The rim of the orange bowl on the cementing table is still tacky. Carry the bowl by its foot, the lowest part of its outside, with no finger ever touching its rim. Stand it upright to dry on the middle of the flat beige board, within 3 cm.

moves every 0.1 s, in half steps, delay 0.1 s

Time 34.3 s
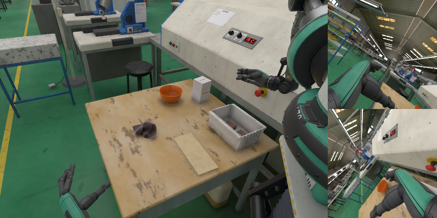C535 R594606473407515533534512593096t515488623i521606624m504606625r487607622l472604602e622518444 L449629342518509598591537480096t515512623i521394624m504394625r487393622l472396602e528597261

hold
Lt507496501i500497499m500499500
Lt537474501i501491496m500491499r500496499
Lt558443487i503475486m500478495r499487495l497496497
Lt550418467i505470479m500461483r497472485l494491493
Lt510412453i505470475m500465479r496469480l490484486
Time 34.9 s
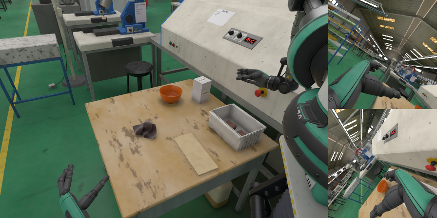C535 R594606473407515533534512593096t515488623i521606624m504606625r487607622l472604602e622518444 L449629342518509598591537480089t552489624i522385620m504384624r487388620l471395602e528597261

Lt486438464i503484485m501478483r496479484l491484485
Lt480468480m501491491r498489489l493487487
Lt486488493i500497496l497495494
Lt492495498l499497496
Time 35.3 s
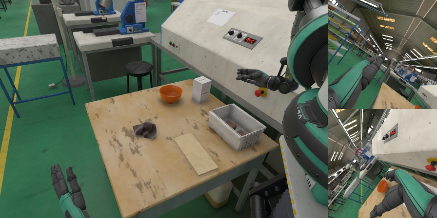C535 R594606473407515533534512593096t515488623i521606624m504606625r487607622l472604602e622518444 L449629342518509598591537480033t563401577i527358599m505348603r483358600l461380589e528597261

R501500503
R501500510499504502500 Li500499499
R501498523496508507500 Li500499499
R501496539495514513500e495498502 Lt501500499
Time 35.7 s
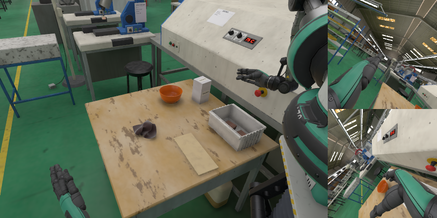C535 R594606474407515533535512593096t515488623i521606624m504606625r487607622l472604602e622518444 L449630342518509598591537480028t556396575i526359600m505347602r483355597l460377585e528597261

R503494557493520517500e490498501 Li500499498l500501500
R503492568490526522500e488498500 Lt500500499
R504488583490532531500e493500501 Lt499500500
R507482591489538540500e488494500 Li500499499
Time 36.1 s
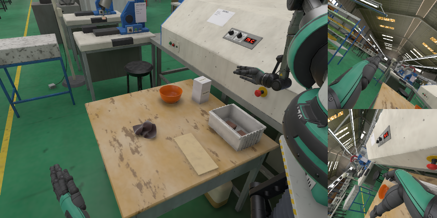C535 R595605486411505545545523586096t515488623i521606624m504606625r487607622l472604602e621518445 L449629342518509598591537480028t556396574i526359601m505347602r483355597l461378585e528597261

R509476599488544550500e488494500 Li500499499
R510472602486548561500e487494499 Ll500500501
R511468600487552573500e484492500 Li501498498
R512468594488554583500e482492499 Li501497497
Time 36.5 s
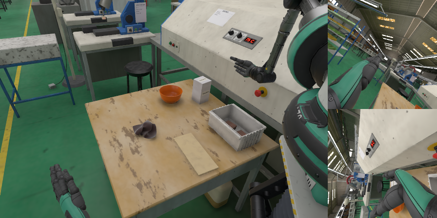C535 R597600507431482570556548567096t515488623i521606624m504606625r487607622l472604602e619517445 L449629342518510598591537480028t555396574i526359600m505347602r483355597l461377585e528597261

R508470585488556594500e482492499
R502476574489558606500e482492499 Li500499498l500500499
R489482560490558616500e480490498
R474490547493558622500e480492498
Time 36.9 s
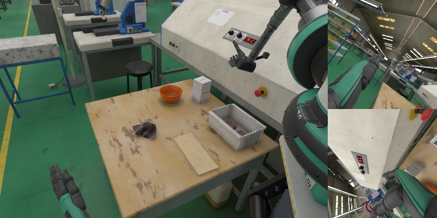C535 R601593527487460591532585542096t515488623i521606624m504606625r487607622l472604602e615516445 L449630342517510598591537480029t555396574i527357597m505347602r483355597l461378586e528597261

R457498536494556625500e480494498
R438500525493556627500e483492497 Ll500500501
R417502513492554626500e483492497
R396498506492552626500e483492497 Ll499500500
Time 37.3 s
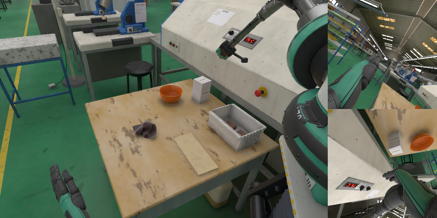C535 R595593535555485582465585539096t515488623i521606624m504606625r487607622l472604602e611515444 L449630342518510598591537480029t555396574i527357597m505347602r483355597l461377585e528597261

R380488502490550625500e486492497
R370478499488546619500e488494498
R365464496485542613500e488494498
R368452495483538608500e490494497
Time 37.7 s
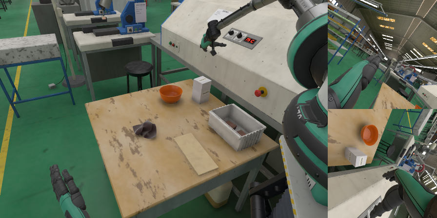C535 R571594534566551556425535556096t515488623i521606624m504606625r487607622l472604602e607514444 L449630342518510598591537480029t555396574i527357597m505347602r483355597l460377585e528597261

R375442494482534598500e492496498
R389436493482530586500e491498500
R404434495483526575500e495496497
R422440496485522563500e494498499
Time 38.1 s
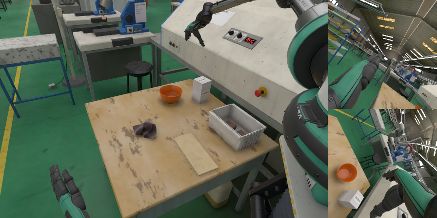C535 R546585532530589535432495573096t515488623i521606624m504606625r487607622l472604602e605512443 L449630342518510598591537480029t555396574i527357597m505347602r483355597l460377585e528597261

R440448496488516550500e496498500
R458462497491510536500e498498499
R477476501495506522500
R490490501
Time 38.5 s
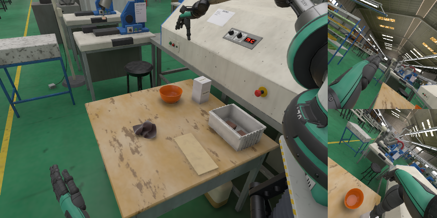C535 R527573531492597522451477584096t515488623i521606624m504606625r487607622l472604602e604512443 L449630342518510598591537480029t555396574i527357597m505347602r483355597l460377585e528597261

hold
hold
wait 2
L498498503498498503500
L496498507495496509500
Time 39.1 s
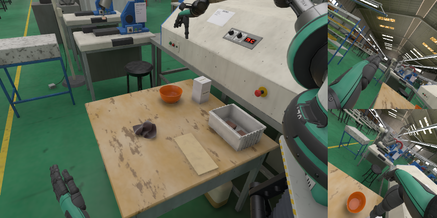C535 R526572531488597521453476585096t515488623i521606624m504606625r487607622l472604602e603512443 L449630342518510598591537480029t555396574i527357597m505347602r483355597l460377585e528597261

L496500511493494512500
L494502515491492516500
L490502517487490520500e497498501
L488500521482488524500e497496498
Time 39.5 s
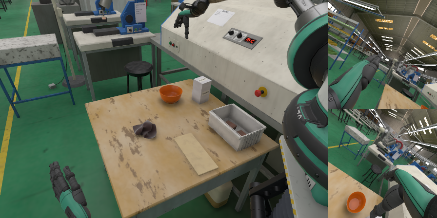C535 R526572531488597521453476585096t515488623i521606624m504606625r487607622l472604602e604512443 L448630343514514598589543482029t555396574i527357597m505347602r483355597l460377585e528597262

L486500524480486528500e500498500
L487502527478486531500e500500504
L486504529473484535500e500502504
L485504531468484537500e501502503
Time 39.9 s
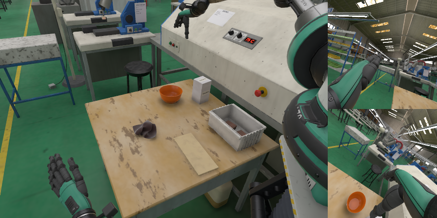C535 R526572531488597521453476585096t515488623i521606624m504606625r487607622l472604602e603512443 L444631348501529596581556483029t555396574i527357597m505347602r483355597l460377585e528597262

L487504532465484538500e501502503
L489504533462486539500e500500504
L490506531457486540500e502500505
L493506528454488541500e502500505
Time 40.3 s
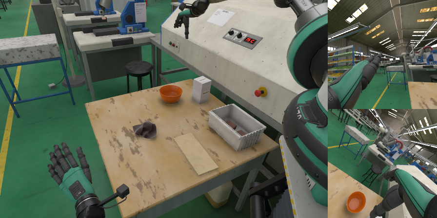C535 R526572531488597521453476585096t515488623i521606624m504606625r487607622l472604602e604512443 L440633355477551583564572473029t555396574i527357597m505347602r483355597l460377585e528597263

L498508529450492541500e502502505
L501506528447494541500e499502506
L504506525445496540500e499500506
L510504524442502539500
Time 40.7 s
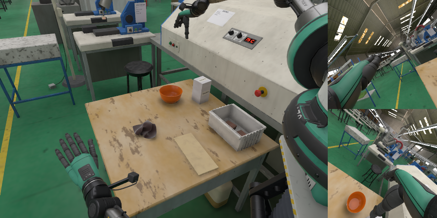C535 R526572531489597521453476585096t515488623i521606624m504606625r487607622l472604602e603512443 L438635361455567559544574449029t555396574i527357597m505347602r483355597l460377585e528597264

R501498498 L513498526441506536500
L515492531441510531500e491494516
L520482541443516523500e484488525
L530468558448522512500e472474535
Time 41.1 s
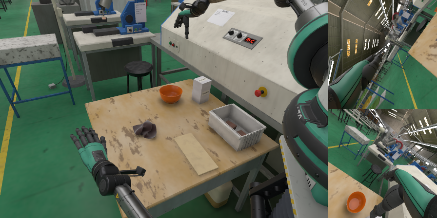C535 R526572531488597521453476585096t515488623i521606624m504606625r487607622l472604602e604512443 L440635365438572530524554420029t555396574i527357597m505347602r483355597l460377585e527596267

L535450572459524495500e459456546
L538440579475524479500e453442552
L540432575487520470500e453434552
L543426570493518467500e458430550
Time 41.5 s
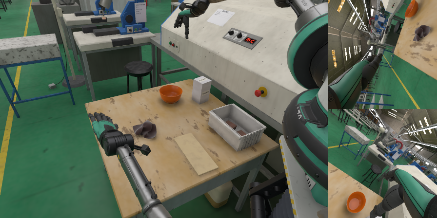C535 R526572531488597521453476585096t515488623i521606624m504606625r487607622l472604602e604512443 L447627379443580517509527404029t555396574i527357597m505347602r483355597l460377585e519588276

L545422562494516465500e465430547
L549420555496514466500e471430543
L554422546497516469500e476432539
L554422539496516470500e482432536
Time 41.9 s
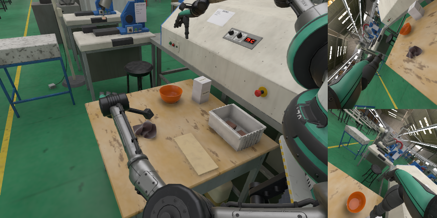C535 R526572531489597521453476585096t515488623i521606624m504606625r487607622l472604602e604512443 L458611393466592519504521402029t555396574i527357597m505347602r483355597l460377585e511573286

L551426531494516474500e489438533
L552430527495514476500e491442529
L548436520496514479500e494446524
L544442515495512484500e497454521
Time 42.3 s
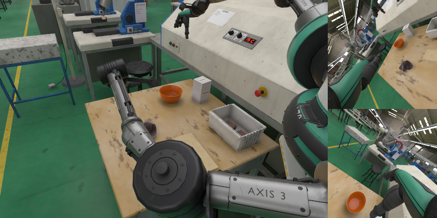C535 R526572531488597521453476585096t515488623i521606624m504606625r487607622l472604602e604512443 L468597400485597518496518402029t555396574i527357597m505347602r483355597l460377585e508560293

L537448512496510486500e500462516
L532458509497510489500e501468514
L525468505498508492500e499474513
L519476504499506493500e500480509
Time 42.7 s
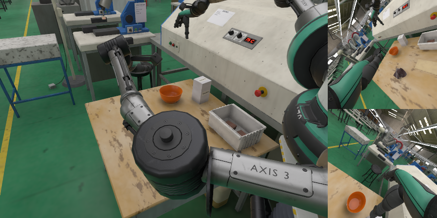C535 R526572531488597521453476585096t515488623i521606624m504606625r487607622l472604602e604512443 L478585403498599516489516402029t555396574i527357597m505347602r483355597l460377585e508551297

L510486503
L504494500499500497500
hold
hold
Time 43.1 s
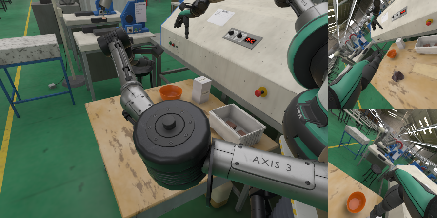C535 R526572531488597521453476585096t515488623i521606624m504606625r487607622l472604602e604512443 L481581404502599516487516402029t555396574i527357597m505347602r483355597l460377585e508548298

hold
R500502500 L500502500
R500508500e505516503 L500508500e501518503
R500514500e510528506 L500514500e503532504
R502522501e510536506 L500524500e503540504
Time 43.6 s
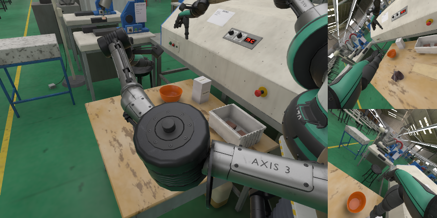C535 R526572531488597521453476585096t515488623i521606624m504606625r487607622l472604602e604513443 L481582404502599515487516402029t555396574i527357597m505347602r483355597l460377585e508549298

R500524500e509538505 L500524500e501540503
R500534500e507546504 L500534500e499548502
R500540500e507554504 L500538500e498554503
R500546500e508558507 L500544500e498560503
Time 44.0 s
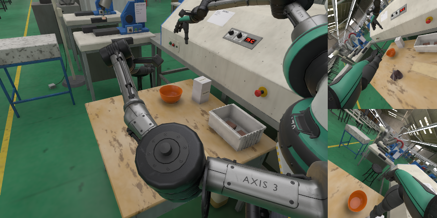C535 R526580531488597521453476585096t515488623i521606624m504606625r487607622l472604602e606521445 L481589404502599515487516402029t555396574i527357597m505347602r483355597l460377585e508559299

R500550500e506556506 L500550500e499562502
R502552501e506554506 L500552500e497560501
R502546501e504552505 L500546500e495554502
R500542500e504552505 L498542499e495554502
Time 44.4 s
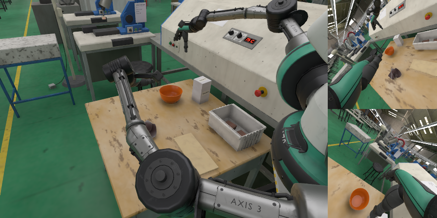C535 R526591531488597521453476585096t515488623i521606624m504606625r487607622l472604602e607534446 L481601404502599515487515402029t555396574i527357597m505347602r483355597l460377585e508572299

R501542498498500499500e504552505 L499542497e495554502
R501540498e504548505 L501542498e495552502
R500538500e504546505 L500538500e493546501
R500536500e503546504 L500538500e493546501
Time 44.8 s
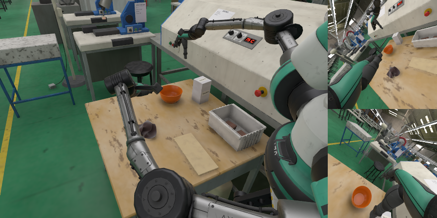C535 R526600531489597521453476585096t515488623i521606624m504606625r487607622l472604602e608544447 L481610404502599515487515402029t555396574i527357597m505347602r483355597l460377585e506584299

R500536500e504546505 L500536500e492546502
R500538500e504546505 L500538500e493546501
R500540500e504546505 L500538500e493546501
R502536501e504546505 L501536498e491546500
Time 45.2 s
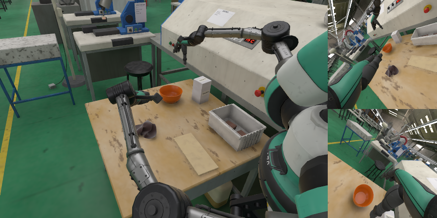C535 R526608531489597521453476585096t515488623i521606624m504606625r487607622l472604602e609554448 L481618404502599515487515402029t555396574i527357597m505347602r483355597l460377585e505594299

R502536501e504548505 L501536498498500499500e490546501
R503538499e504550505 L500538500e490548501
R501540498501500498500e504554505 L500540500e488552500
R500544500e504560505 L498544499e489556499
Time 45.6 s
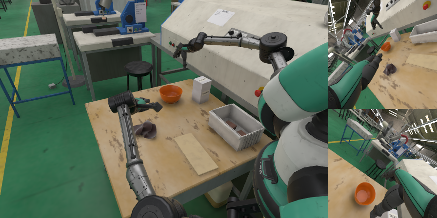C535 R526616531489597521453476585096t515488623i521606624m504606625r487607622l472604602e610564449 L481625404503599515487515402029t555396574i527357597m505347602r483355597l460377585e503604299

R500544500e503562506 L500544500e488556500
R502542501e504562505 L500542500501500498500e488554500
R502540501e504560505 L500540500e488554500
R502540501e503560504 L500540500e488552500
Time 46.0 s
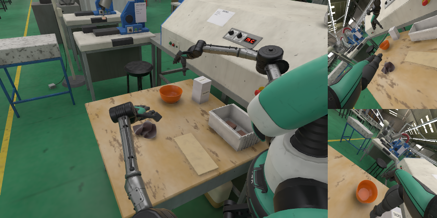C535 R526625531489597521453476585096t515488623i521606624m504606625r487607622l472604602e611578450 L481635404503599515487515402029t555396574i527357597m505347602r483355597l460377585e500616299

R501540498498502499500e503558504 L500540500e487552502
R498540499e501554503 L500540500e487552502
R498540499e499548502 L500540500e487552502
R500538500e500542500 L500540500e487552502
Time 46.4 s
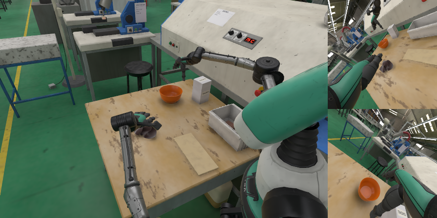C535 R525635531489597521453477585096t515488623i521606624m504606625r487607622l472604602e612590451 L481644404503599515488515402029t555396574i527357597m505347602r483355597l460377585e498627299

R501538498e500538500 L501538498e487552502
R501538498e498532499 L501538498e487552502
R500538500e497526498 L500536500e486552504
R498540499e495526497 L500540500e484554505
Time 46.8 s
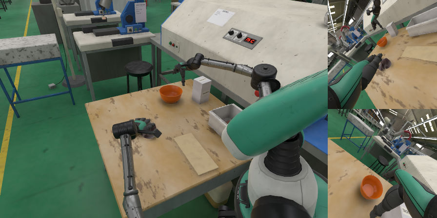C535 R525642531490597521453477585096t515488623i521606624m504606625r487607622l472604602e612598451 L481652404503599515488515402029t555396574i527357597m505347602r483355597l460377585e495638299

R500540500e496528495 L500542500e484558505
R500540500e496530495 L498542499e484560505
R500542500e496532495 L500542500e484560505
R503540499e496532495 L501540498e483558506
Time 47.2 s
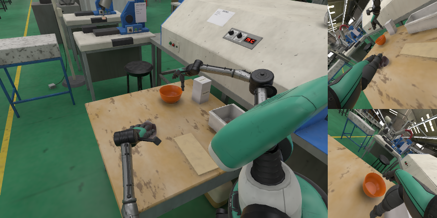C535 R525652531490597521453477585096t515488623i521606624m504606625r487607622l472604602e611604450 L481662404503599515488515402029t555396574i527357597m505347602r483355597l460377585e492651300

R503540499e497532494 L501538498e483558506
R500540500e494534494 L500540500e484560507
R500540500e494536494 L502542501e483560509
R500540500e495536493 L500540500e483560509
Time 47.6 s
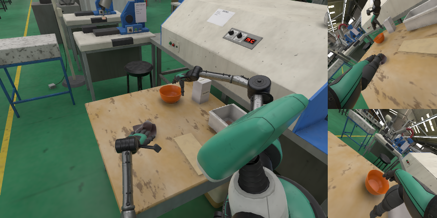C535 R525661531490597521453477585096t515488623i521606624m504606625r487607622l472604602e610611449 L481671404503599515488515402029t555396574i527357597m505347602r483355597l460377585e488663301

R501538498e495538493 L501538498e483560509
R503534499502500501500e498538492 L501534498e482558511
R503530499e496540491 L503530499e483554514
R503524499e495538493 L503522499e482548515
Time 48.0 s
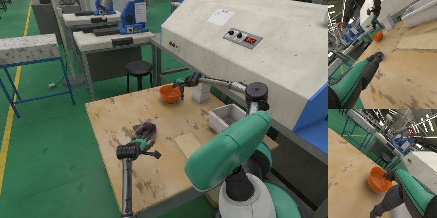C535 R526669531489597521453476585096t515488623i521606624m504606625r487607622l472604602e609619447 L481679404503599515488515402029t555396574i527357597m505347602r483355597l460377585e484676302

R501516498e497528494 L503516499501500503500e489536512
R501508498e499520497 L502508501e495522509
R504500500 L503502499
R503502499499500502500 L501502498
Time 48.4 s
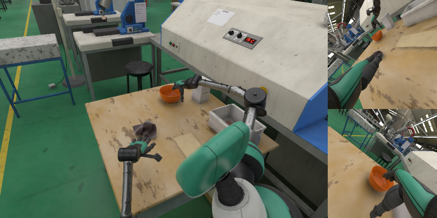C535 R526671531489597521453476585096t515488623i521606624m504606625r487607622l472604602e609625445 L481681404502599516487516402029t555396574i527357597m505347602r483355597l460377585e481684305

hold
hold
R500504500 L500504500
hold
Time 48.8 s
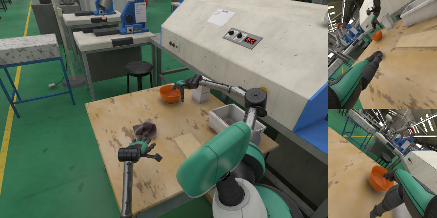C535 R526672531488597521453476585096t515488623i521606624m504606625r487607622l472604602e609625445 L481681404502599515487516402029t555396574i527357597m505347602r483355597l460377585e482684305

E496490
E485465
R500500500 E470432
E457401
E449383
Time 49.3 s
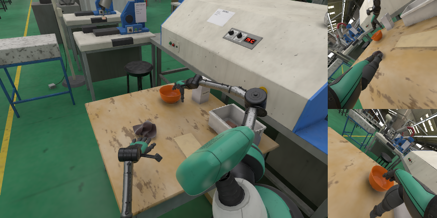C535 R526672531488597521453476585096t515488623i521606624m504606625r487607622l472604602e609625445 L481681404502599515487515402029t555396574i527357597m505347602r483355597l460377585e482684305

E449383
E457401
E471434
hold
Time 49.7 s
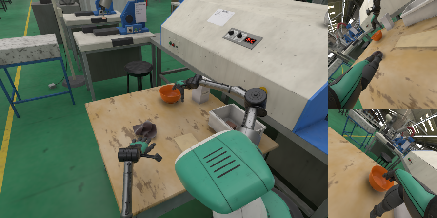C535 R526672531488597521453476585096t515488623i521606624m504606625r487607622l472604602e609625445 L481681404502599515487515402029t555396574i527357597m505347602r483355597l460377585e482684305

hold
hold
hold
hold
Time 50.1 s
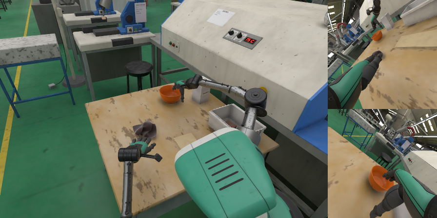C535 R526672531488597521453476585096t515488623i521606624m504606625r487607622l472604602e609625445 L481681404502599515487515402029t555396574i527357597m505347602r483355597l460377585e482684305

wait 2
Re493482495
Re480458486
R498498500e471446482
Re467446481
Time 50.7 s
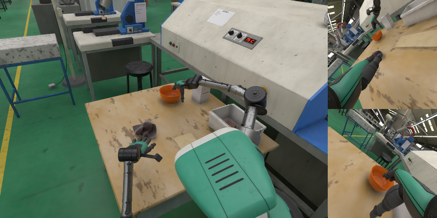C535 R526672531488597521453476585096t515488623i521606624m504606625r487607622l472604602e607621444 L481681404502599515487515402029t555396574i527357597m505347602r483355597l460377585e482684305

R498496500502498500500e465448481
Re461454482
R498498498e462462484
Re475478491
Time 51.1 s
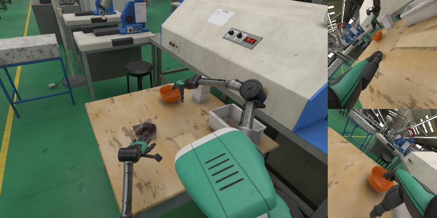C535 R526672531488597521453476585096t515488623i521606624m504606625r487607622l472604602e600610440 L481681404502599515487515402029t555396574i527357597m505347602r483355597l460377585e482684305

hold
R502500500
hold
hold
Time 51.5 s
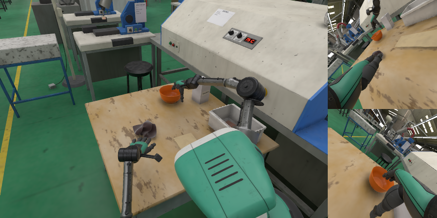C535 R526672531488597521453476585096t515488623i521606624m504606625r487607622l472604602e597607438 L481681404502599515487515402029t555396574i527357597m505347602r483355597l460377585e482684305

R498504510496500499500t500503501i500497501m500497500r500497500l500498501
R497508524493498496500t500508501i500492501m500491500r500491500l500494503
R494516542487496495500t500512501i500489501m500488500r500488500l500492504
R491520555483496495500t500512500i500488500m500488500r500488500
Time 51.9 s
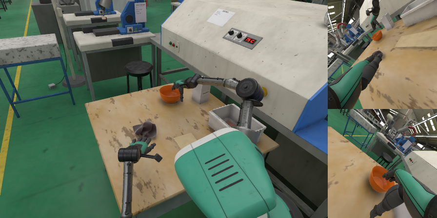C535 R525672533489598519452478585096t515491624i521602625m504603625r488603622l472602604e597611441 L481681404502599515487516402029t555396574i527357597m505347602r483355597l460377585e482684305

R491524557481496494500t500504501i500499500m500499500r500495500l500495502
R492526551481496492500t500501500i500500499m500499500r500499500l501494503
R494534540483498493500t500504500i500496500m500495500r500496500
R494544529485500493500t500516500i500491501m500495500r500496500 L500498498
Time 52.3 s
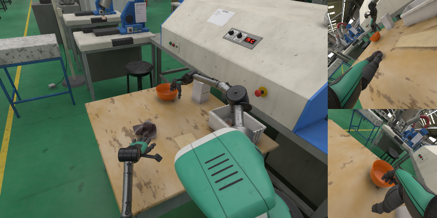C535 R523677542494600506448491585078t515501625i521594626m504594625r488593622l472595607e589627453 L481681404502599515487515402029t555396574i527357597m505347602r483355597l460377585e482684305

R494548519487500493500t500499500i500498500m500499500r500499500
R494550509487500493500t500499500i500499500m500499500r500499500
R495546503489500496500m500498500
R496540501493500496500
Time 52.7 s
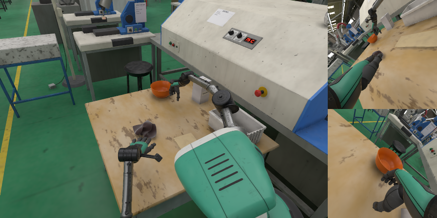C535 R522687547501600493448506585070t515505625i521589625m504591625r488590622l473591609e575635457 L481681404502599515487515402029t555396574i527357597m505347602r483355597l460377585e481684305

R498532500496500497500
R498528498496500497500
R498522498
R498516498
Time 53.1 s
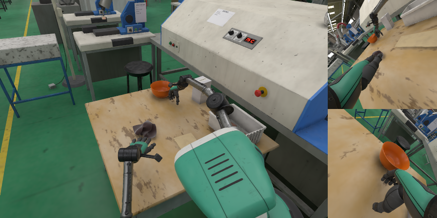C535 R522695547503599489448511585068t515505625i521588626m504588625r488589622l473591609e571640457 L481681404502599515487515402029t555396574i527357597m505347602r483355597l460377585e481684305

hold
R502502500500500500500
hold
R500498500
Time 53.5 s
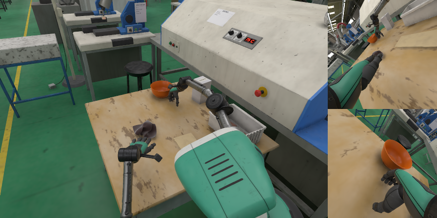C535 R521697547504599488448512585068t515505625i521588626m504588625r488589622l473591609e570640458 L481681404502599515487515402029t555396574i527357597m505347602r483355597l460377585e481684305

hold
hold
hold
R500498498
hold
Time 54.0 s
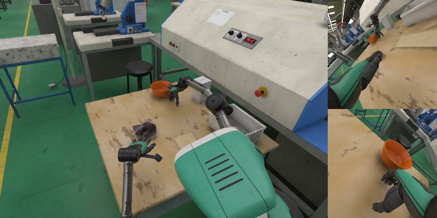C535 R521697547504599488448512585068t515505625i521588626m504588625r488589622l473591609e570640458 L481681404502599515487515402029t555396574i527357597m505347602r483355597l460377585e481684305

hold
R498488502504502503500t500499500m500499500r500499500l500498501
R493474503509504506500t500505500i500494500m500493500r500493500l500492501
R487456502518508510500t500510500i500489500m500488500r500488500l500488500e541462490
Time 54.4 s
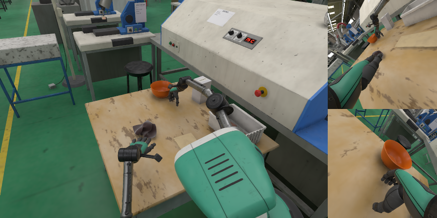C535 R521696547503599489448511585068t515505625i521588626m504588625r488589622l473590609e571640458 L481681404502599515487515402029t555396574i527357597m505347602r483355597l460377585e481684305

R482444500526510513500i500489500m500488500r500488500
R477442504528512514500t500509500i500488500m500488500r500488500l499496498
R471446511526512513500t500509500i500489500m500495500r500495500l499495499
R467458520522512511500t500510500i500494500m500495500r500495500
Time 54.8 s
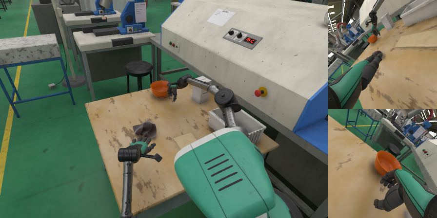C535 R517686548493600505454492589045t515515625i521576626m504575625r488575622l473578609e580631455 L481681404502599515487515402029t555396574i527357597m505347602r483355597l460377585e481685305

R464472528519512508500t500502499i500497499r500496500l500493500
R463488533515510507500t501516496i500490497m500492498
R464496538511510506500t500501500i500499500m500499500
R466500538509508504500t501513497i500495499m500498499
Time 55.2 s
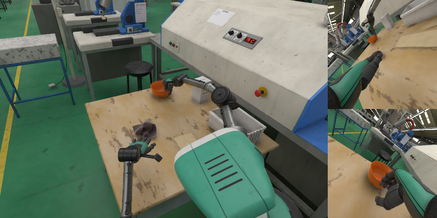C535 R510680553488597519463478590032t515522624i521569625m504570625r488570622l472572609e573628454 L481681404502599515487515402029t555396574i527357597m505347602r483355597l460377585e481685305

R469500535509508504500t499496502i500504502m500502501
R474500527507506504500t499497501i500503501
R482500517505504503500
R492500509
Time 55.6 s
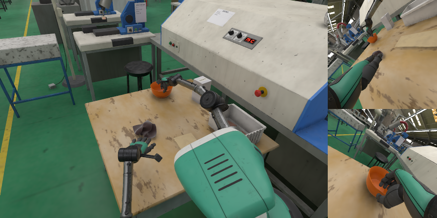C535 R502680561486596526470471591024t515528624i521567625m504568625r488569622l472570609e562635455 L481681404502599515487515402029t555396574i527357597m505347602r483355597l460377585e481685305

hold
hold
hold
R502504502
R502508502
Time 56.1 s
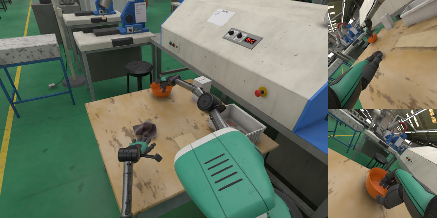C535 R501680562485595527471469591027t515526624i521568626m504568625r488569622l472570609e559637455 L481681404502599515487515402029t555396574i527357597m505347602r483355597l460377585e481685305

R501516504502500500500
R502522509504500501500
R502526509
R498526508502498500500
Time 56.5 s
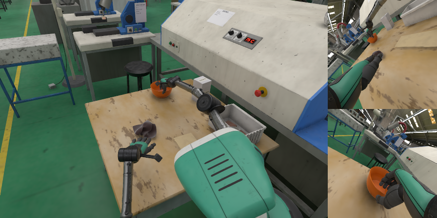C535 R501683563485595528471469590027t515526624i521568626m504568625r488569622l472570609e559639455 L481681404502599515487515402029t555396574i527357597m505347602r483355597l460377585e481685305

R496524507504496501500
R498524508504494501500
R498524508504494501500
R499526506502494498500
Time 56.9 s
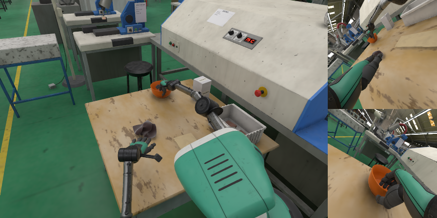C535 R500689565484594530468466589027t515526624i521568626m504568625r488569622l472570609e557644456 L481681404502599515487515402029t555396574i527357597m505347602r483355597l460377585e481685305

R497524505502496498500
R497524504502496500500
R496522501504496501500
R498520500504496501500
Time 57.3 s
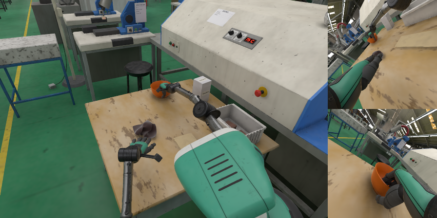C535 R499694566483594531465465587027t515526624i521568626m504568625r488569622l472570609e556650456 L481681404502599515487515402029t555396574i527357597m505347602r483355597l460377585e481685305

R498514500
R498510500500498500500
R498504500
hold
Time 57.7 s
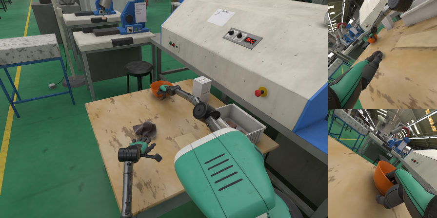C535 R499698566482593532463463586027t515526624i521568626m504568625r488569622l472570609e556652456 L481681404502599515487515402029t555396574i527357597m505347602r483355597l460377585e481685305

hold
hold
R499498496498498500500
R498498491496498499500
R495496483494496499500
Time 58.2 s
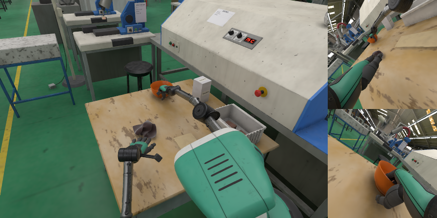C535 R499698566482593531462464585027t515526624i521568626m504568625r488569622l472570609e556652456 L481681404502599515487515402029t555396574i527357597m505347602r483355597l460377585e481685305

R494494476491496496500
R495494475489494496500
R493494472489494496500
R494496468491494496500
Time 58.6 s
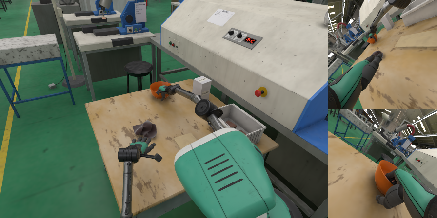C535 R498697562483595526460469586028t515526624i521569626m504568625r488569622l472570609e558647457 L481681404502599515487515402029t555396574i527357597m505347602r483355597l460377585e481685305

R497494465491494496500
R499494463491492496500e529464498 Le502500500
R500496461492492498500e531466496
R502496460492492498500e533470498
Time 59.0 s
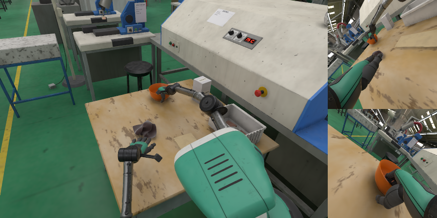C535 R497697554486597518454477586028t515526624i521569626m504568625r488569622l472570609e564641457 L481681404502599515487515402029t555396574i527357597m505347602r483355597l460377585e482685305

R502496460493492496500e533476496
R500496459493492496500e527476495
R502498462493492496500
R502496470494494499500
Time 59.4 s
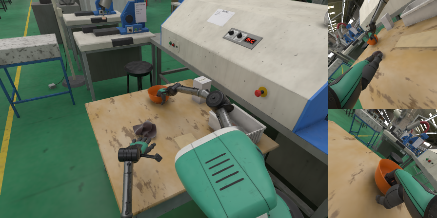C535 R498696546486598513449482584028t515526624i521569626m504568625r488569622l472570609e571635456 L481681404502599515487515402029t555396574i527357597m505347602r483355597l460377585e482684305

R502496480496496499500
R500498490
hold
R500500498
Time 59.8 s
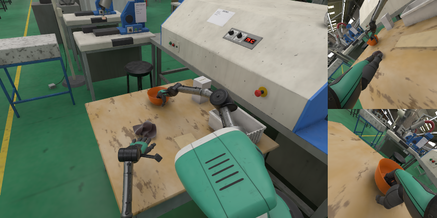C535 R499696541487599509446485583028t515526624i521569626m504568625r488569622l472570609e574632456 L481681404502599515487515402029t555396574i527357597m505347602r483355597l460377585e482684305

hold
Ri500499500
R500498498t500497500i500502500m500502500r500502500l500503500
R504498493496496499500t500492500i500508500m500508500r500508500l500508500
R507498485495494497500t500487500i500516499m500513500r500513500l500513500
R514496472493490495500t500487500i500515499m500512500r500513500
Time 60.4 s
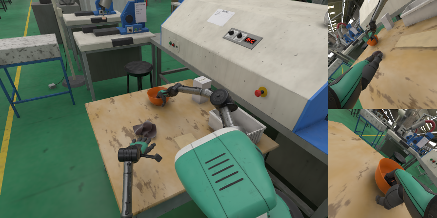C535 R499696540488599508445486582033t515523624i521571626m504571625r488571622l472574609e575633456 L481681404502599515487515402029t555396574i527357597m505347602r483355597l460377585e482684305

R518496461489486494500i500507500m500508500
R520494449485482493500t500496500l500503500
R522496439484482491500
R523494435484482489500e541492490
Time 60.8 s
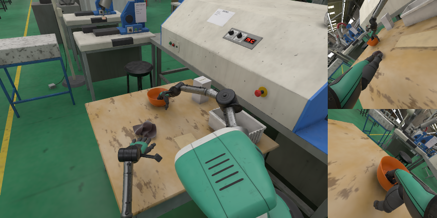C535 R502696533491600502438493578058t515511625i521585625m504583625r488584622l472584609e582633456 L481681404502599515487516402029t555396574i527357597m505347602r483355597l460377585e482684305

R525494434486484489500i500499500e537486487
R525492434485486491500e536480485
R523494433485488491500
R521492433488490489500
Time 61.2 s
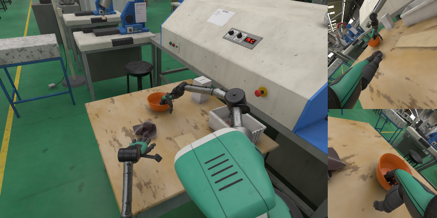C535 R508695518500599490428507569058t515510625i521584626m504584625r488584622l472585609e591630454 L481681404502599515487515402029t555396574i527357597m505347602r483355597l460377585e482685305

R519496434490492490500
R517496436491492492500
R515496436491494494500
R515494434491496494500
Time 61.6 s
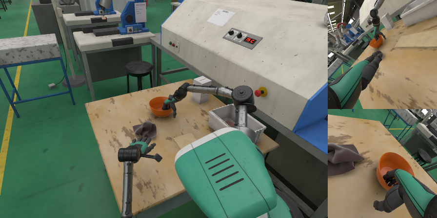C535 R514694504508598484424516563058t515510625i521584626m504584625r488584622l472585609e597624450 L481681404502599515487515402029t555396574i527357597m505347602r483355597l460377585e482684305

R515496434493496495500e516466473
R513496433495496495500
R513496435495498495500
R513496433495498497500
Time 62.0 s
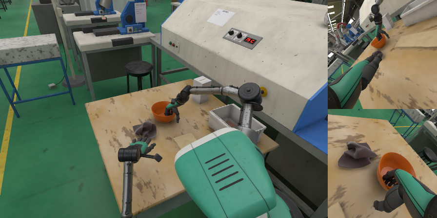C535 R518693490512597480423522560058t515510625i521584626m504584625r488584622l472585609e601617444 L481681404502599515487515402029t555396574i527357597m505347602r483355597l460377585e482685305

R513498433496498497500
R511498435496500497500
R511498437
R511498447 L500500500
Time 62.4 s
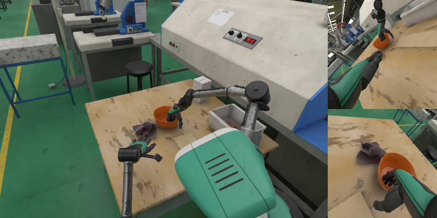C535 R521692477514597478423525559058t515510625i521584626m504584625r488584622l472585609e606612438 L481681404502599515487515402029t555396574i527357597m505347602r483355597l460377585e482685305

R508498459e521500486
R506498471
R504498482
R501494496
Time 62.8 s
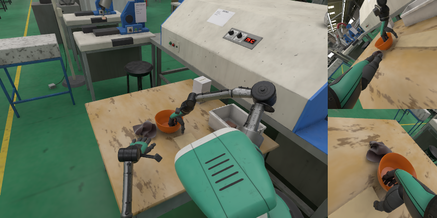C535 R524692466515596477423526559058t515510625i521584626m504584625r488584622l472585609e610610434 L481681404502599515487515402029t555396574i527357597m505347602r483355597l460377585e482684305

R499488504
R500476508502498502500e516514501
R500462508503498505500e526524501
R501448504505496505500
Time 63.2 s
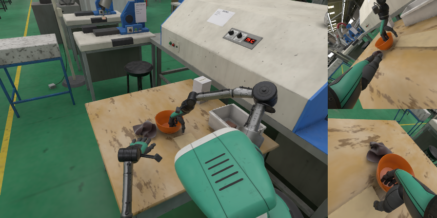C535 R524689467514596478423525558058t515510625i521583626m504584625r488584622l472585609e612611434 L481681404502599515487515402029t555396574i527357597m505347602r483355597l460377585e482685305

R503440496505496507500
R504440493505496507500e529518489
R504442493505494505500e527524495
R503454495503496505500
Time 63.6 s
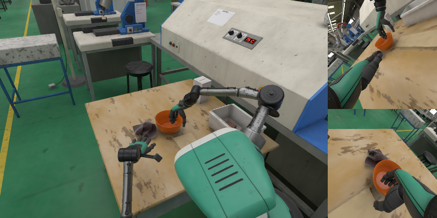C535 R524678467510598481420519557058t515510625i521583626m504584625r488584622l472585609e618614432 L481681404502599515487516402029t555396574i527357597m505347602r483355597l460377585e482685305

R503470496502498502500
R502486498
R500494500
hold
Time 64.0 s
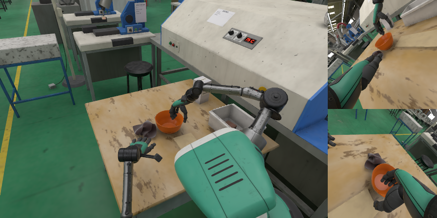C535 R525671466508598483419516556058t515510625i521583626m504584625r488584622l472585609e620616431 L481681404502599515487515402029t555396574i527357597m505347602r483355597l460377585e482685305

hold
hold
R499500504502502502500
R495500515503506505500
R488498530504512509500
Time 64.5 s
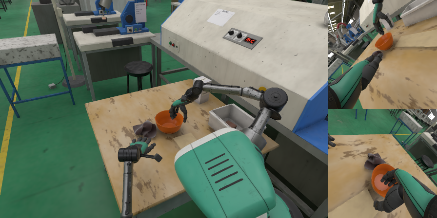C535 R524671466508598483419516556058t515510625i521583626m504584625r488584622l472585609e620616431 L481681404502599515487515402029t555396574i527357597m505347602r483355597l460377585e482685305

R482496547507516514500
R477496565511522518500e486490507
R474494578513526525500e480486506
R472490590515528529500e478486508
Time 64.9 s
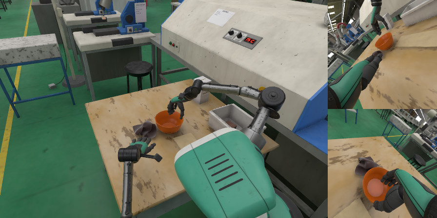C535 R521671474499599487423508564058t515510625i521583626m504584625r488584622l472585609e618615433 L481681404502599515487515402029t555396574i527357597m505347602r483355597l460377585e482685305

R472486598518530532500
R473480605519528536500
R477474606520522541500e469490514
R480472602522516543500e465486513
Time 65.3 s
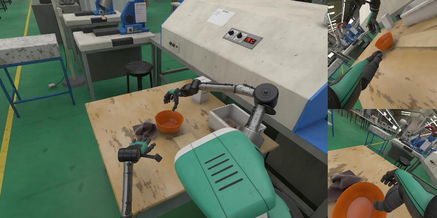C535 R511668497472596501442483579058t515510625i521583626m504584625r488584622l472585609e612613435 L481681404502599515487515402029t555396574i527357597m505347602r483355597l460377585e482685305

R480470592520510545500e460486515
R481470576516500544500e458488518
R484476560512492541500e456490518
R489480545509484536500e454490517
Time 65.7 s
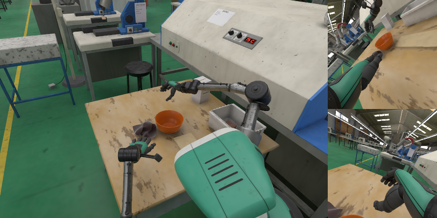C535 R504662516444582512457458580058t515510625i521583626m504584625r488584622l472585609e605612439 L481681404502599515487515402029t555396574i527357597m505347602r483355597l460377585e482685305

R490494518500472529500e453498519
R500502508496468522500
R512516500489464512500
R522524492485464505500e461514523
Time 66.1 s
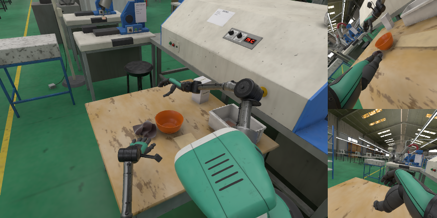C535 R501660522426567502455448573058t515510625i521583626m504584625r488584622l472585609e595611442 L481681404502599515487515402029t555396574i527357597m505347602r483355597l460377585e482685305

R530530482480464498500e461514521
R536534474477464491500e466516520
R541536469473466484500e467516520
R545536466469468480500e470516517
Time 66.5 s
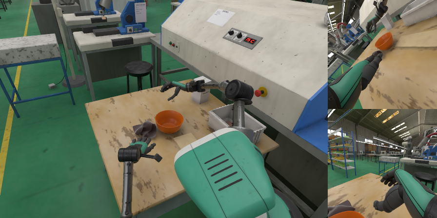C535 R507666518430566474436458565058t515510625i521583626m504584625r488584622l472585609e587614446 L481681404502599515487515402029t555396574i527357597m505347602r483355597l460377585e482685305

R545532466470472478500e475516515
R545526468472478478500e479514512
R540520471475482481500e482512509
R535514476479486482500
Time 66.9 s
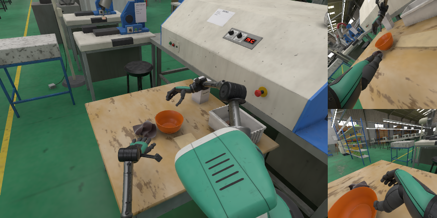C535 R518673511449568447419483557058t515510625i521583626m504584625r488584622l472585609e581617449 L481681404502599515487516402029t555396574i527357597m505347602r483355597l460377585e482684305

R528510483483490484500
R518506489488494489500
R509502494
hold
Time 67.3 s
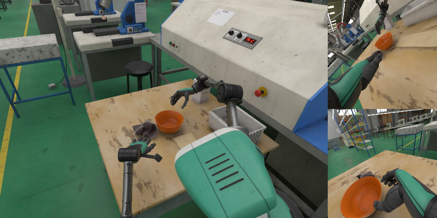C535 R525675507461566436414499551058t515510625i521583626m504584625r488584622l472585609e579619450 L481681404502599515487515402029t555396574i527357597m505347602r483355597l460377585e482684305

R500498498500498500500
hold
R500500500
Ri500501500m500499500
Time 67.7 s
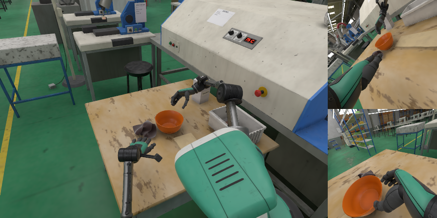C535 R525675507462565435414500551058t515510625i521583626m504584625r488584622l472585609e579619450 L481681404502599515487515402029t555396574i527357597m505347602r483355597l460377585e482684305

Rt500495501i499506501m500491498r500495499
Rt500488500i497514500m500473483r500477491l502485500
Rt500482499i495518499m501465464r502458468l506462487
Rt500483498i495515498m502472454r502463451l506454463
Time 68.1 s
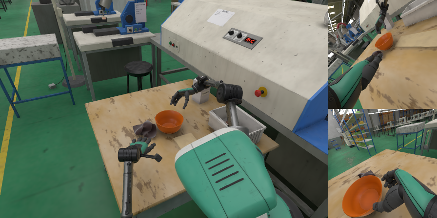C535 R525675507462565435414500551061t515502625i519594626m504564615r488568616l474576610e579619450 L481681404502599515487515402029t555396574i527357597m505347602r483355597l460377585e482684305

Ri497508498r502481460l504471453
Rl501492466
Rm501499496
Rr500500498l501500498
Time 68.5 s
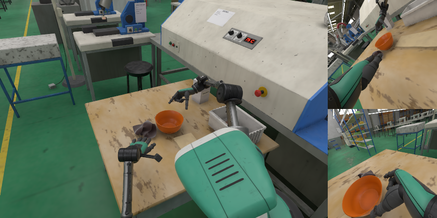C535 R525675507462566435414500551071t515488623i515605624m506544575r490539571l479538562e579619450 L481681404502599515487515402029t555396574i527357597m505347602r483355597l460377585e482684305

R500502500t500504501i500496501m500500499r500501495l500500498 L504502503
R500508502t500510501i500490501r500501496 L511508508502500498500e493494495
R499516506500498500500t500512501i500489501 L523520517503502496500e493498493
R496524511500494500500t500513500i500488500 L534532525505502495500e506514501
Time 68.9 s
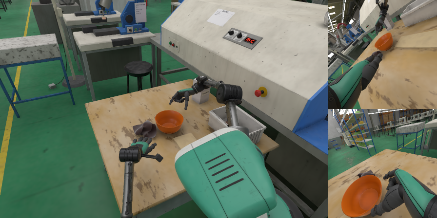C535 R525677507462566435414500550060t515495624i515598625m506543574r490540567l478539560e579620451 L482683405503599516487516402029t555396574i527357597m505347602r483355597l460377585e481684304

R493530513500494500500t500510501i500489501m500500499r500500499l501501499 L544540535507502493500e518528510
R493534513500494500500t500501500i500498500m501500500l501500500 L548544538510500492500
R496532511500494500500t500501500i500499500m500500501 L548544536509500494500
R496532509500494500500m500500501 L548544536507502493500e515518507
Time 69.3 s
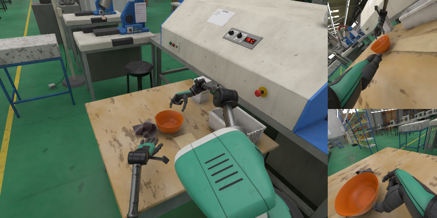C535 R524682510465566433412500547045t515505625i515587626m506544574r490540566l479539559e577628454 L490690413507598521487521403029t555396574i527357597m505347602r483355597l460377585e484689306

R495530507500494500500 L544542537507502493500e507506505
R493530503 L536538536507500495500e503496507
R496528499500496500500 L530534534505500497500e498488510
R496524497 L524528533503500496500e495480513
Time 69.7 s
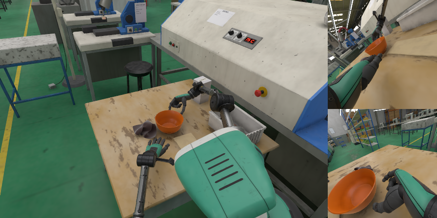C535 R523690511468566432410501543045t515505625i515588625m506543575r490540566l479539560e575636457 L499700422511596526488527405029t555396574i527357597m505347602r483355597l460377585e486691308

R497524495500498500500 L518526534502500498500e496478518
R495522495502498500500 L514522533e498476518
R497524493502496500500 L512520531e500476520
R495522493500496500500 L513520529e502476521
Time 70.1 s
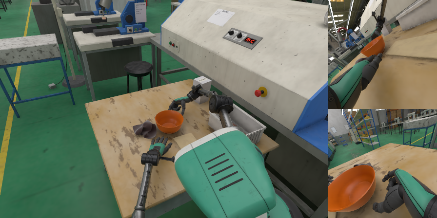C535 R522695510470566431409500540045t515505625i515588625m506543575r490540566l479539560e574639458 L503706430512596527488528405029t555396574i527357597m505347602r483355597l460377585e485686312

R497520495 L509518526e502478519
R496514497500498500500 L508512520e501482515
R498508498 L504508511e500490508
Le499496504
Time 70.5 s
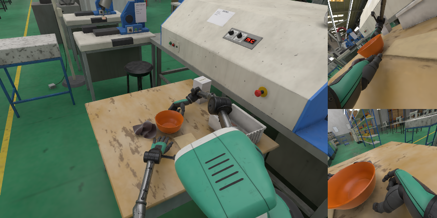C535 R521699509471566430408500539045t515505625i515588625m506543575r490540566l479539560e573642458 L504709435512596527488529405029t555396574i527357597m505347602r483355597l460377585e486681316

hold
hold
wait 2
R497500495500496502500
R493502493500494502500
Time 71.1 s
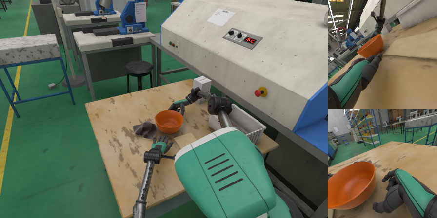C535 R521699509471566430408500539045t515505625i515588625m506543575r490540566l479539560e573642458 L504709435512595527488529405029t555396574i527357597m505347602r483355597l460377585e485680316

R488504487498488500500
R483506482498484500500
R479508482498482502500
R479506482498482502500
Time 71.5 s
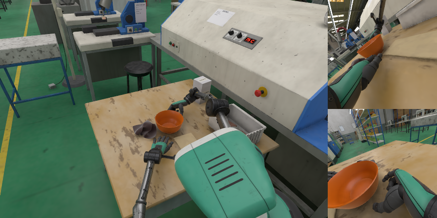C535 R519700506477565428405500531045t515505625i515588625m506543575r490540566l479539560e570645458 L504709435512595527488529405029t555396574i527357597m505347602r483355597l460377585e485680316

R482506480498484502500
R486504479500488502500
R491502482500492500500
R495498485500494500500
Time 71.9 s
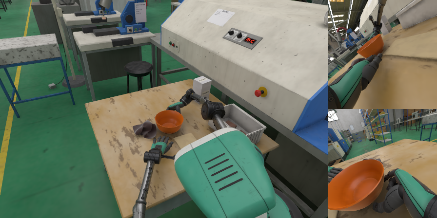C535 R516702502485564425402499520045t515505625i515588625m506543575r490540566l479539560e566649458 L504710435512595527488529405029t555396574i527357597m505347602r483355597l460377585e485680316

R495500485500494500500
R495500485
R497498485500496500500
R499498485500496500500
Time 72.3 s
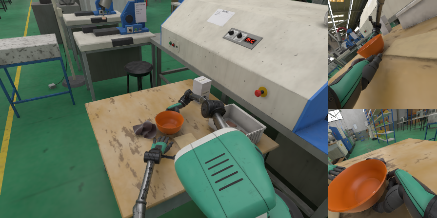C535 R515702498488564424401500516045t515505625i515588625m506543575r490540566l479539560e565646458 L504709435512595527488529405029t555396574i527357597m505347602r483355597l460377585e485680316

R498500487500496500500
R498500491
hold
Rl500501500
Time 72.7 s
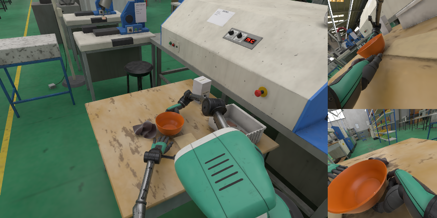C535 R515702496490564424401500513045t515505625i515588625m506543575r490540566l479539560e566644458 L504709435512595527488529405029t555396574i527357597m505347602r483355597l460377585e485680316

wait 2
L502502502
L505506505e499490504
L507512507e499488506
R500498498502500500500 L508516510e502490509
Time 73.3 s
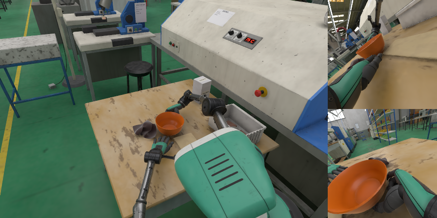C535 R514702496490564424401500513045t515505625i515588625m506543575r490540566l479539559e566643458 L505710436512595527488529405029t555396574i527357597m505347602r483355597l460377585e485680317

L510516512500500498500e506492511
R500498498502500498500l500500501 L507512514e506488513
Rl500499500 L506506513e506486513
R500498500 L506502513e506488513
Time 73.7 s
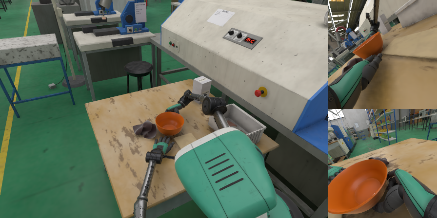C535 R514702496490566425401500513045t515505625i515588625m506543575r490540566l479539560e566642457 L506714439513595527488529405029t555396574i527357597m505347602r483355597l460377585e486677319

R500498500502500500500 L504500509e504492511
R500498500 L503500507
R500492500r500500501 L502494502
R502488500 L502488500e496484501
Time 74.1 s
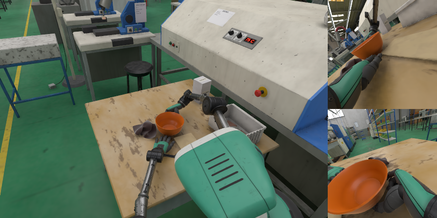C535 R514702496490566426401500513045t515505625i515588625m506543575r490540566l478539560e566641457 L507714441513595527488529405029t555396574i527357597m505347602r483355597l460377585e487676321

R502482498 L500480500e492474500
R500474498 L500474500e491472502
R500470498 L500472498m499499499e494478501
R500470500 L500470498
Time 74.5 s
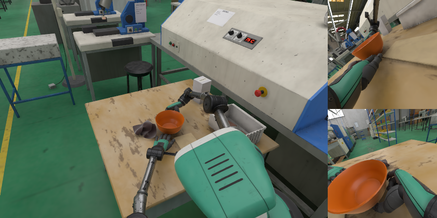C535 R514697496490566426401500513045t515505625i515588625m506543575r490540566l478539560e567639457 L507710441512595528488529405029t555396574i527357597m505348603r483355597l460377585e486671322

R500470500 L500470500m499498498
R500472500 L500474500
R500478498 L502478500
R500486498 L500484500e498482502
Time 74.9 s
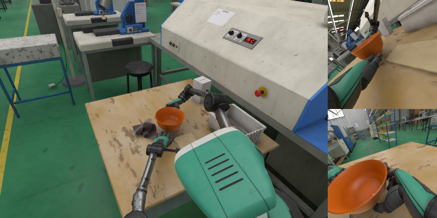C535 R514692496490566426401500513046t514505625i515588625m506543575r490540566l478539560e567636456 L507704441512595528488529405030t555396574i527357597m504347602r483355597l460377585e485668322

R500492498t501500500 Le498482502
Lm501499499
hold
hold
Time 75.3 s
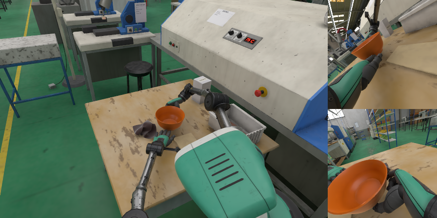C535 R514690496490566426401500513046t515505624i515588625m506543575r490540566l478539560e568635456 L507703441513595528488529405030t555396574i527357597m504347602r483355597l460377585e485666322

Rt501501500 L502498498
Lm500499498
R502498498500498500500 L503498496
R503498495 L506498491500502502500
R507498487502494500500t501501500 L513498484m501499499
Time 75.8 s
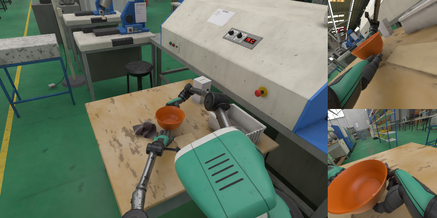C535 R515690496490566426401500513045t515505624i515588625m506543575r490540566l478539560e568635456 L507703441513595528488529405030t555396574i527357597m504347602r483355597l460377585e484666321

R511498478502490500500 L519498475500502500500
R515498466500488500500 L527498465m501500500
R519498457500484500500 L536498454500502500500m500499499
R522496449502480500500 L542498445500504500500m500499499
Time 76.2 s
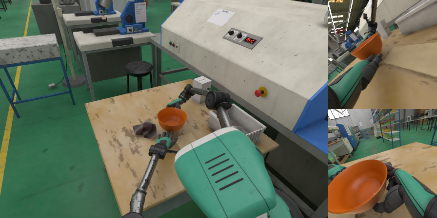C535 R517691491495567426400499507045t515506624i515588625m506543575r490540566l478539560e569631455 L511702436513595527487529405030t555396574i527357597m505347602r483355597l460377585e482665318

R525498444502478500500 L547500440m500499499
R526498440502478500500e502458480 L549500438498504500500e482496470
R527500438502478498500t501500499 L549500438498504500500e483496470
R527500438502478498500 L549502438498504500500e487502473
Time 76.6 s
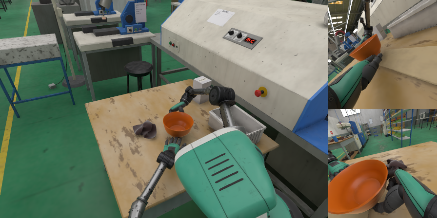C535 R522690481504567426400499493045t515506624i515588625m506543575r490540566l478539560e571623452 L520702426513595528485529406030t555396574i527357597m505347602r483355597l460377585e478665311

R529502438500480500500 L549502438500504500500e491508476
R531504439500482500500t501500500e518468481 L549504438500504500500e491510476
R531504439500482500500e530472482 L549506440498504500500
R530502441502482500500e536476483 L546506444498504500500
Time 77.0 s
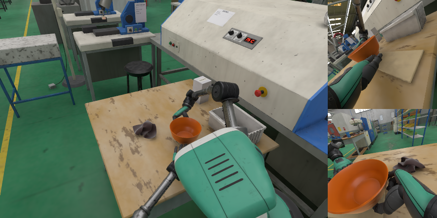C535 R531691467516568429403499477046t515505623i515588625m506543575r490540566l478539560e573615447 L533703412514595527482530406030t555396574i527357597m505347602r483355597l460377585e476667304

R527504444502484500500e538482483 L541506447498504500500m499499499
R524504452500488498500t500501501e528484483 L534506454
R520504461500492500500e521486486 L525506464500502500500
R516504473t501501501e522492490 L520502473
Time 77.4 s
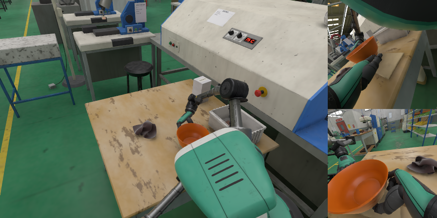C535 R537692455524569432406499466046t516505624i515588625m506543575r490540566l478539560e581610444 L542704401514595526480529406030t555396574i527357597m504347602r483355597l460377585e475669301

R512502482500498500500e523498496 L514502482500502500500
R506502489t502501500e516502499 L508502491m500498498
Rt502501500
Rt503501500
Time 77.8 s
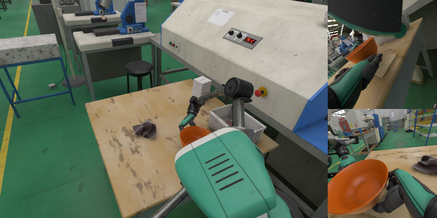C535 R540693451526569433407499464046t516505625i515588625m506543575r490540566l478539560e585609443 L545705398515595527479529407030t555396574i527357597m504347602r483355597l460377585e475671299

Rt502501500 Lm499498497
hold
hold
Lm500499499
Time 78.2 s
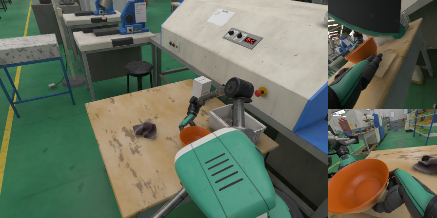C535 R540693451526569433407499464045t517505624i515588625m506543575r490540566l478539560e585609443 L546705398515595526479529407030t555396574i527357597m504346601r483355597l460377585e475671299

hold
R500502498 L500504498m500500501
R498506498 L498508498
R498512498t501500500 L498514498
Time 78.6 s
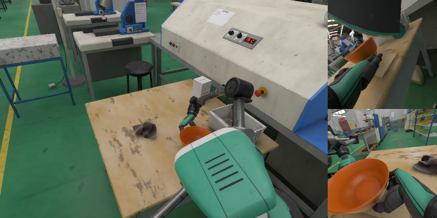C535 R540693451526569433407499464045t517505624i515588625m506543575r490540566l478539560e585609443 L545705398515595526479529407030t555396574i527357597m504346601r483355597l460377585e475671299

R496518497 L496518497m500501501
R498518498 L498520498m500501501
R498516498 L498518498
R498512498 L500514498m500500499
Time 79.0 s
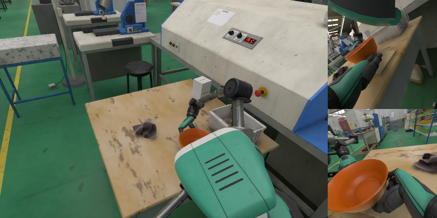C535 R540697450526569433407499464045t517505624i515588625m506543575r490540566l478539560e585611444 L545709397515595526479529407029t555396574i527357597m504348604r483355597l460377585e476673298

R500510500 L500510498m500498497
R500506500 L500506500
R500504500 L500504500m500499499
hold
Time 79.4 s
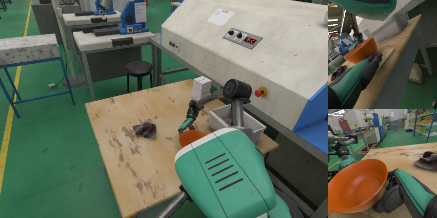C535 R539699450526569433407499464045t517505624i515588625m506543575r490540566l478539560e585612445 L545711397515595526479529407029t555396574i527357597m504347602r483355597l460377585e476675298

hold
hold
R499498504t501495500i500504500 L499500496
R496496509t501489499i500510500 L496498489
R492494519t499484498i500514499 L492494480
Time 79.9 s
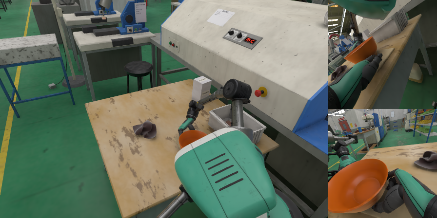C535 R539699451526569433407499464047t518504624i515589625m506543575r490540566l478539560e585613445 L545712396515595526479529407030t555396574i527357597m504347602r483355597l460377585e476675297

R491492527t497487498i500513498 L487492475
R487488532t497492499 L483490470500502500500
R484484538 L476486469500504500500
R480470541 L462476474498508502500
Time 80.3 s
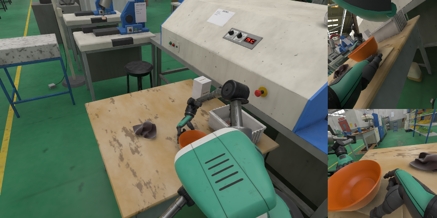C535 R537698455526569433407499464069t516489623i515604624m506543575r490540566l478539560e583615447 L543711392515595527479529407030t555396574i527357597m504347602r483355597l460377585e474674291

R475454544 L449468482498512500500e482432456
R473444544500498500500 L441462488498516500500e485426454
R471442543 L438462492500516500500e492436458
R471440543 L438460494500516500500e496452460
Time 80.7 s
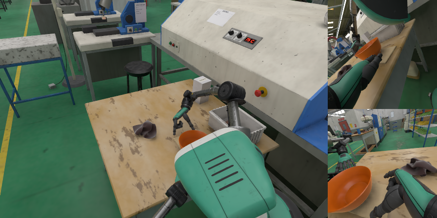C535 R531689465526569433407499463072t515487623i515605624m506543575r490540566l478539560e580618449 L533705386516596524471528409030t555396574i527357597m504347602r483355597l460377585e471662281

R474442540 L440462494500514500500
R478454530 L454470495500512500500
R486470520 L471480494498508500500
R494486509 L486490497498504500500
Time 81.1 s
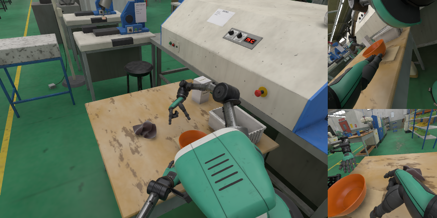C535 R526679473526569433407499463072t515487623i515605624m506543575r490540566l478539560e575620450 L522697384518595524463529412030t555396574i527357597m504347602r483355597l460377585e471656274

hold
hold
hold
R500498500
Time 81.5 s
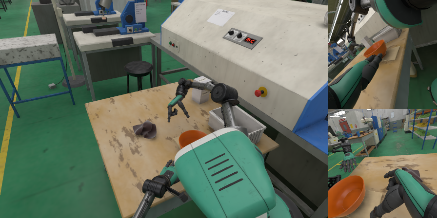C535 R524676474526569433407499463072t515487623i515605624m506543575r490540566l478539560e574621451 L519696384519596522460529413030t555396574i527357597m504347602r483355597l460377585e472657273

hold
hold
hold
hold
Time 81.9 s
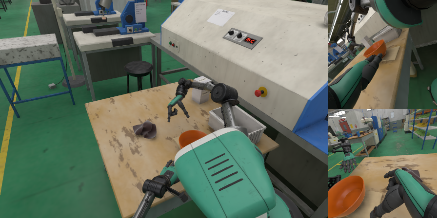C535 R524676475526569433407499463072t515487623i515605624m506543575r490540566l478539560e573621451 L519696384519596522460528413030t555396574i527357597m504347602r483355597l460377585e472657273

hold
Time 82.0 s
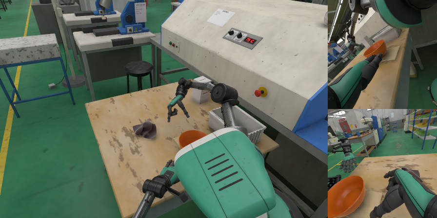C535 R524676475526569433407499463072t515487623i515605624m506543575r490540566l478539560e573621451 L519696384519596522460528413030t555396574i527357597m504347602r483355597l460377585e472657273

hold
hold
hold
hold
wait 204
done
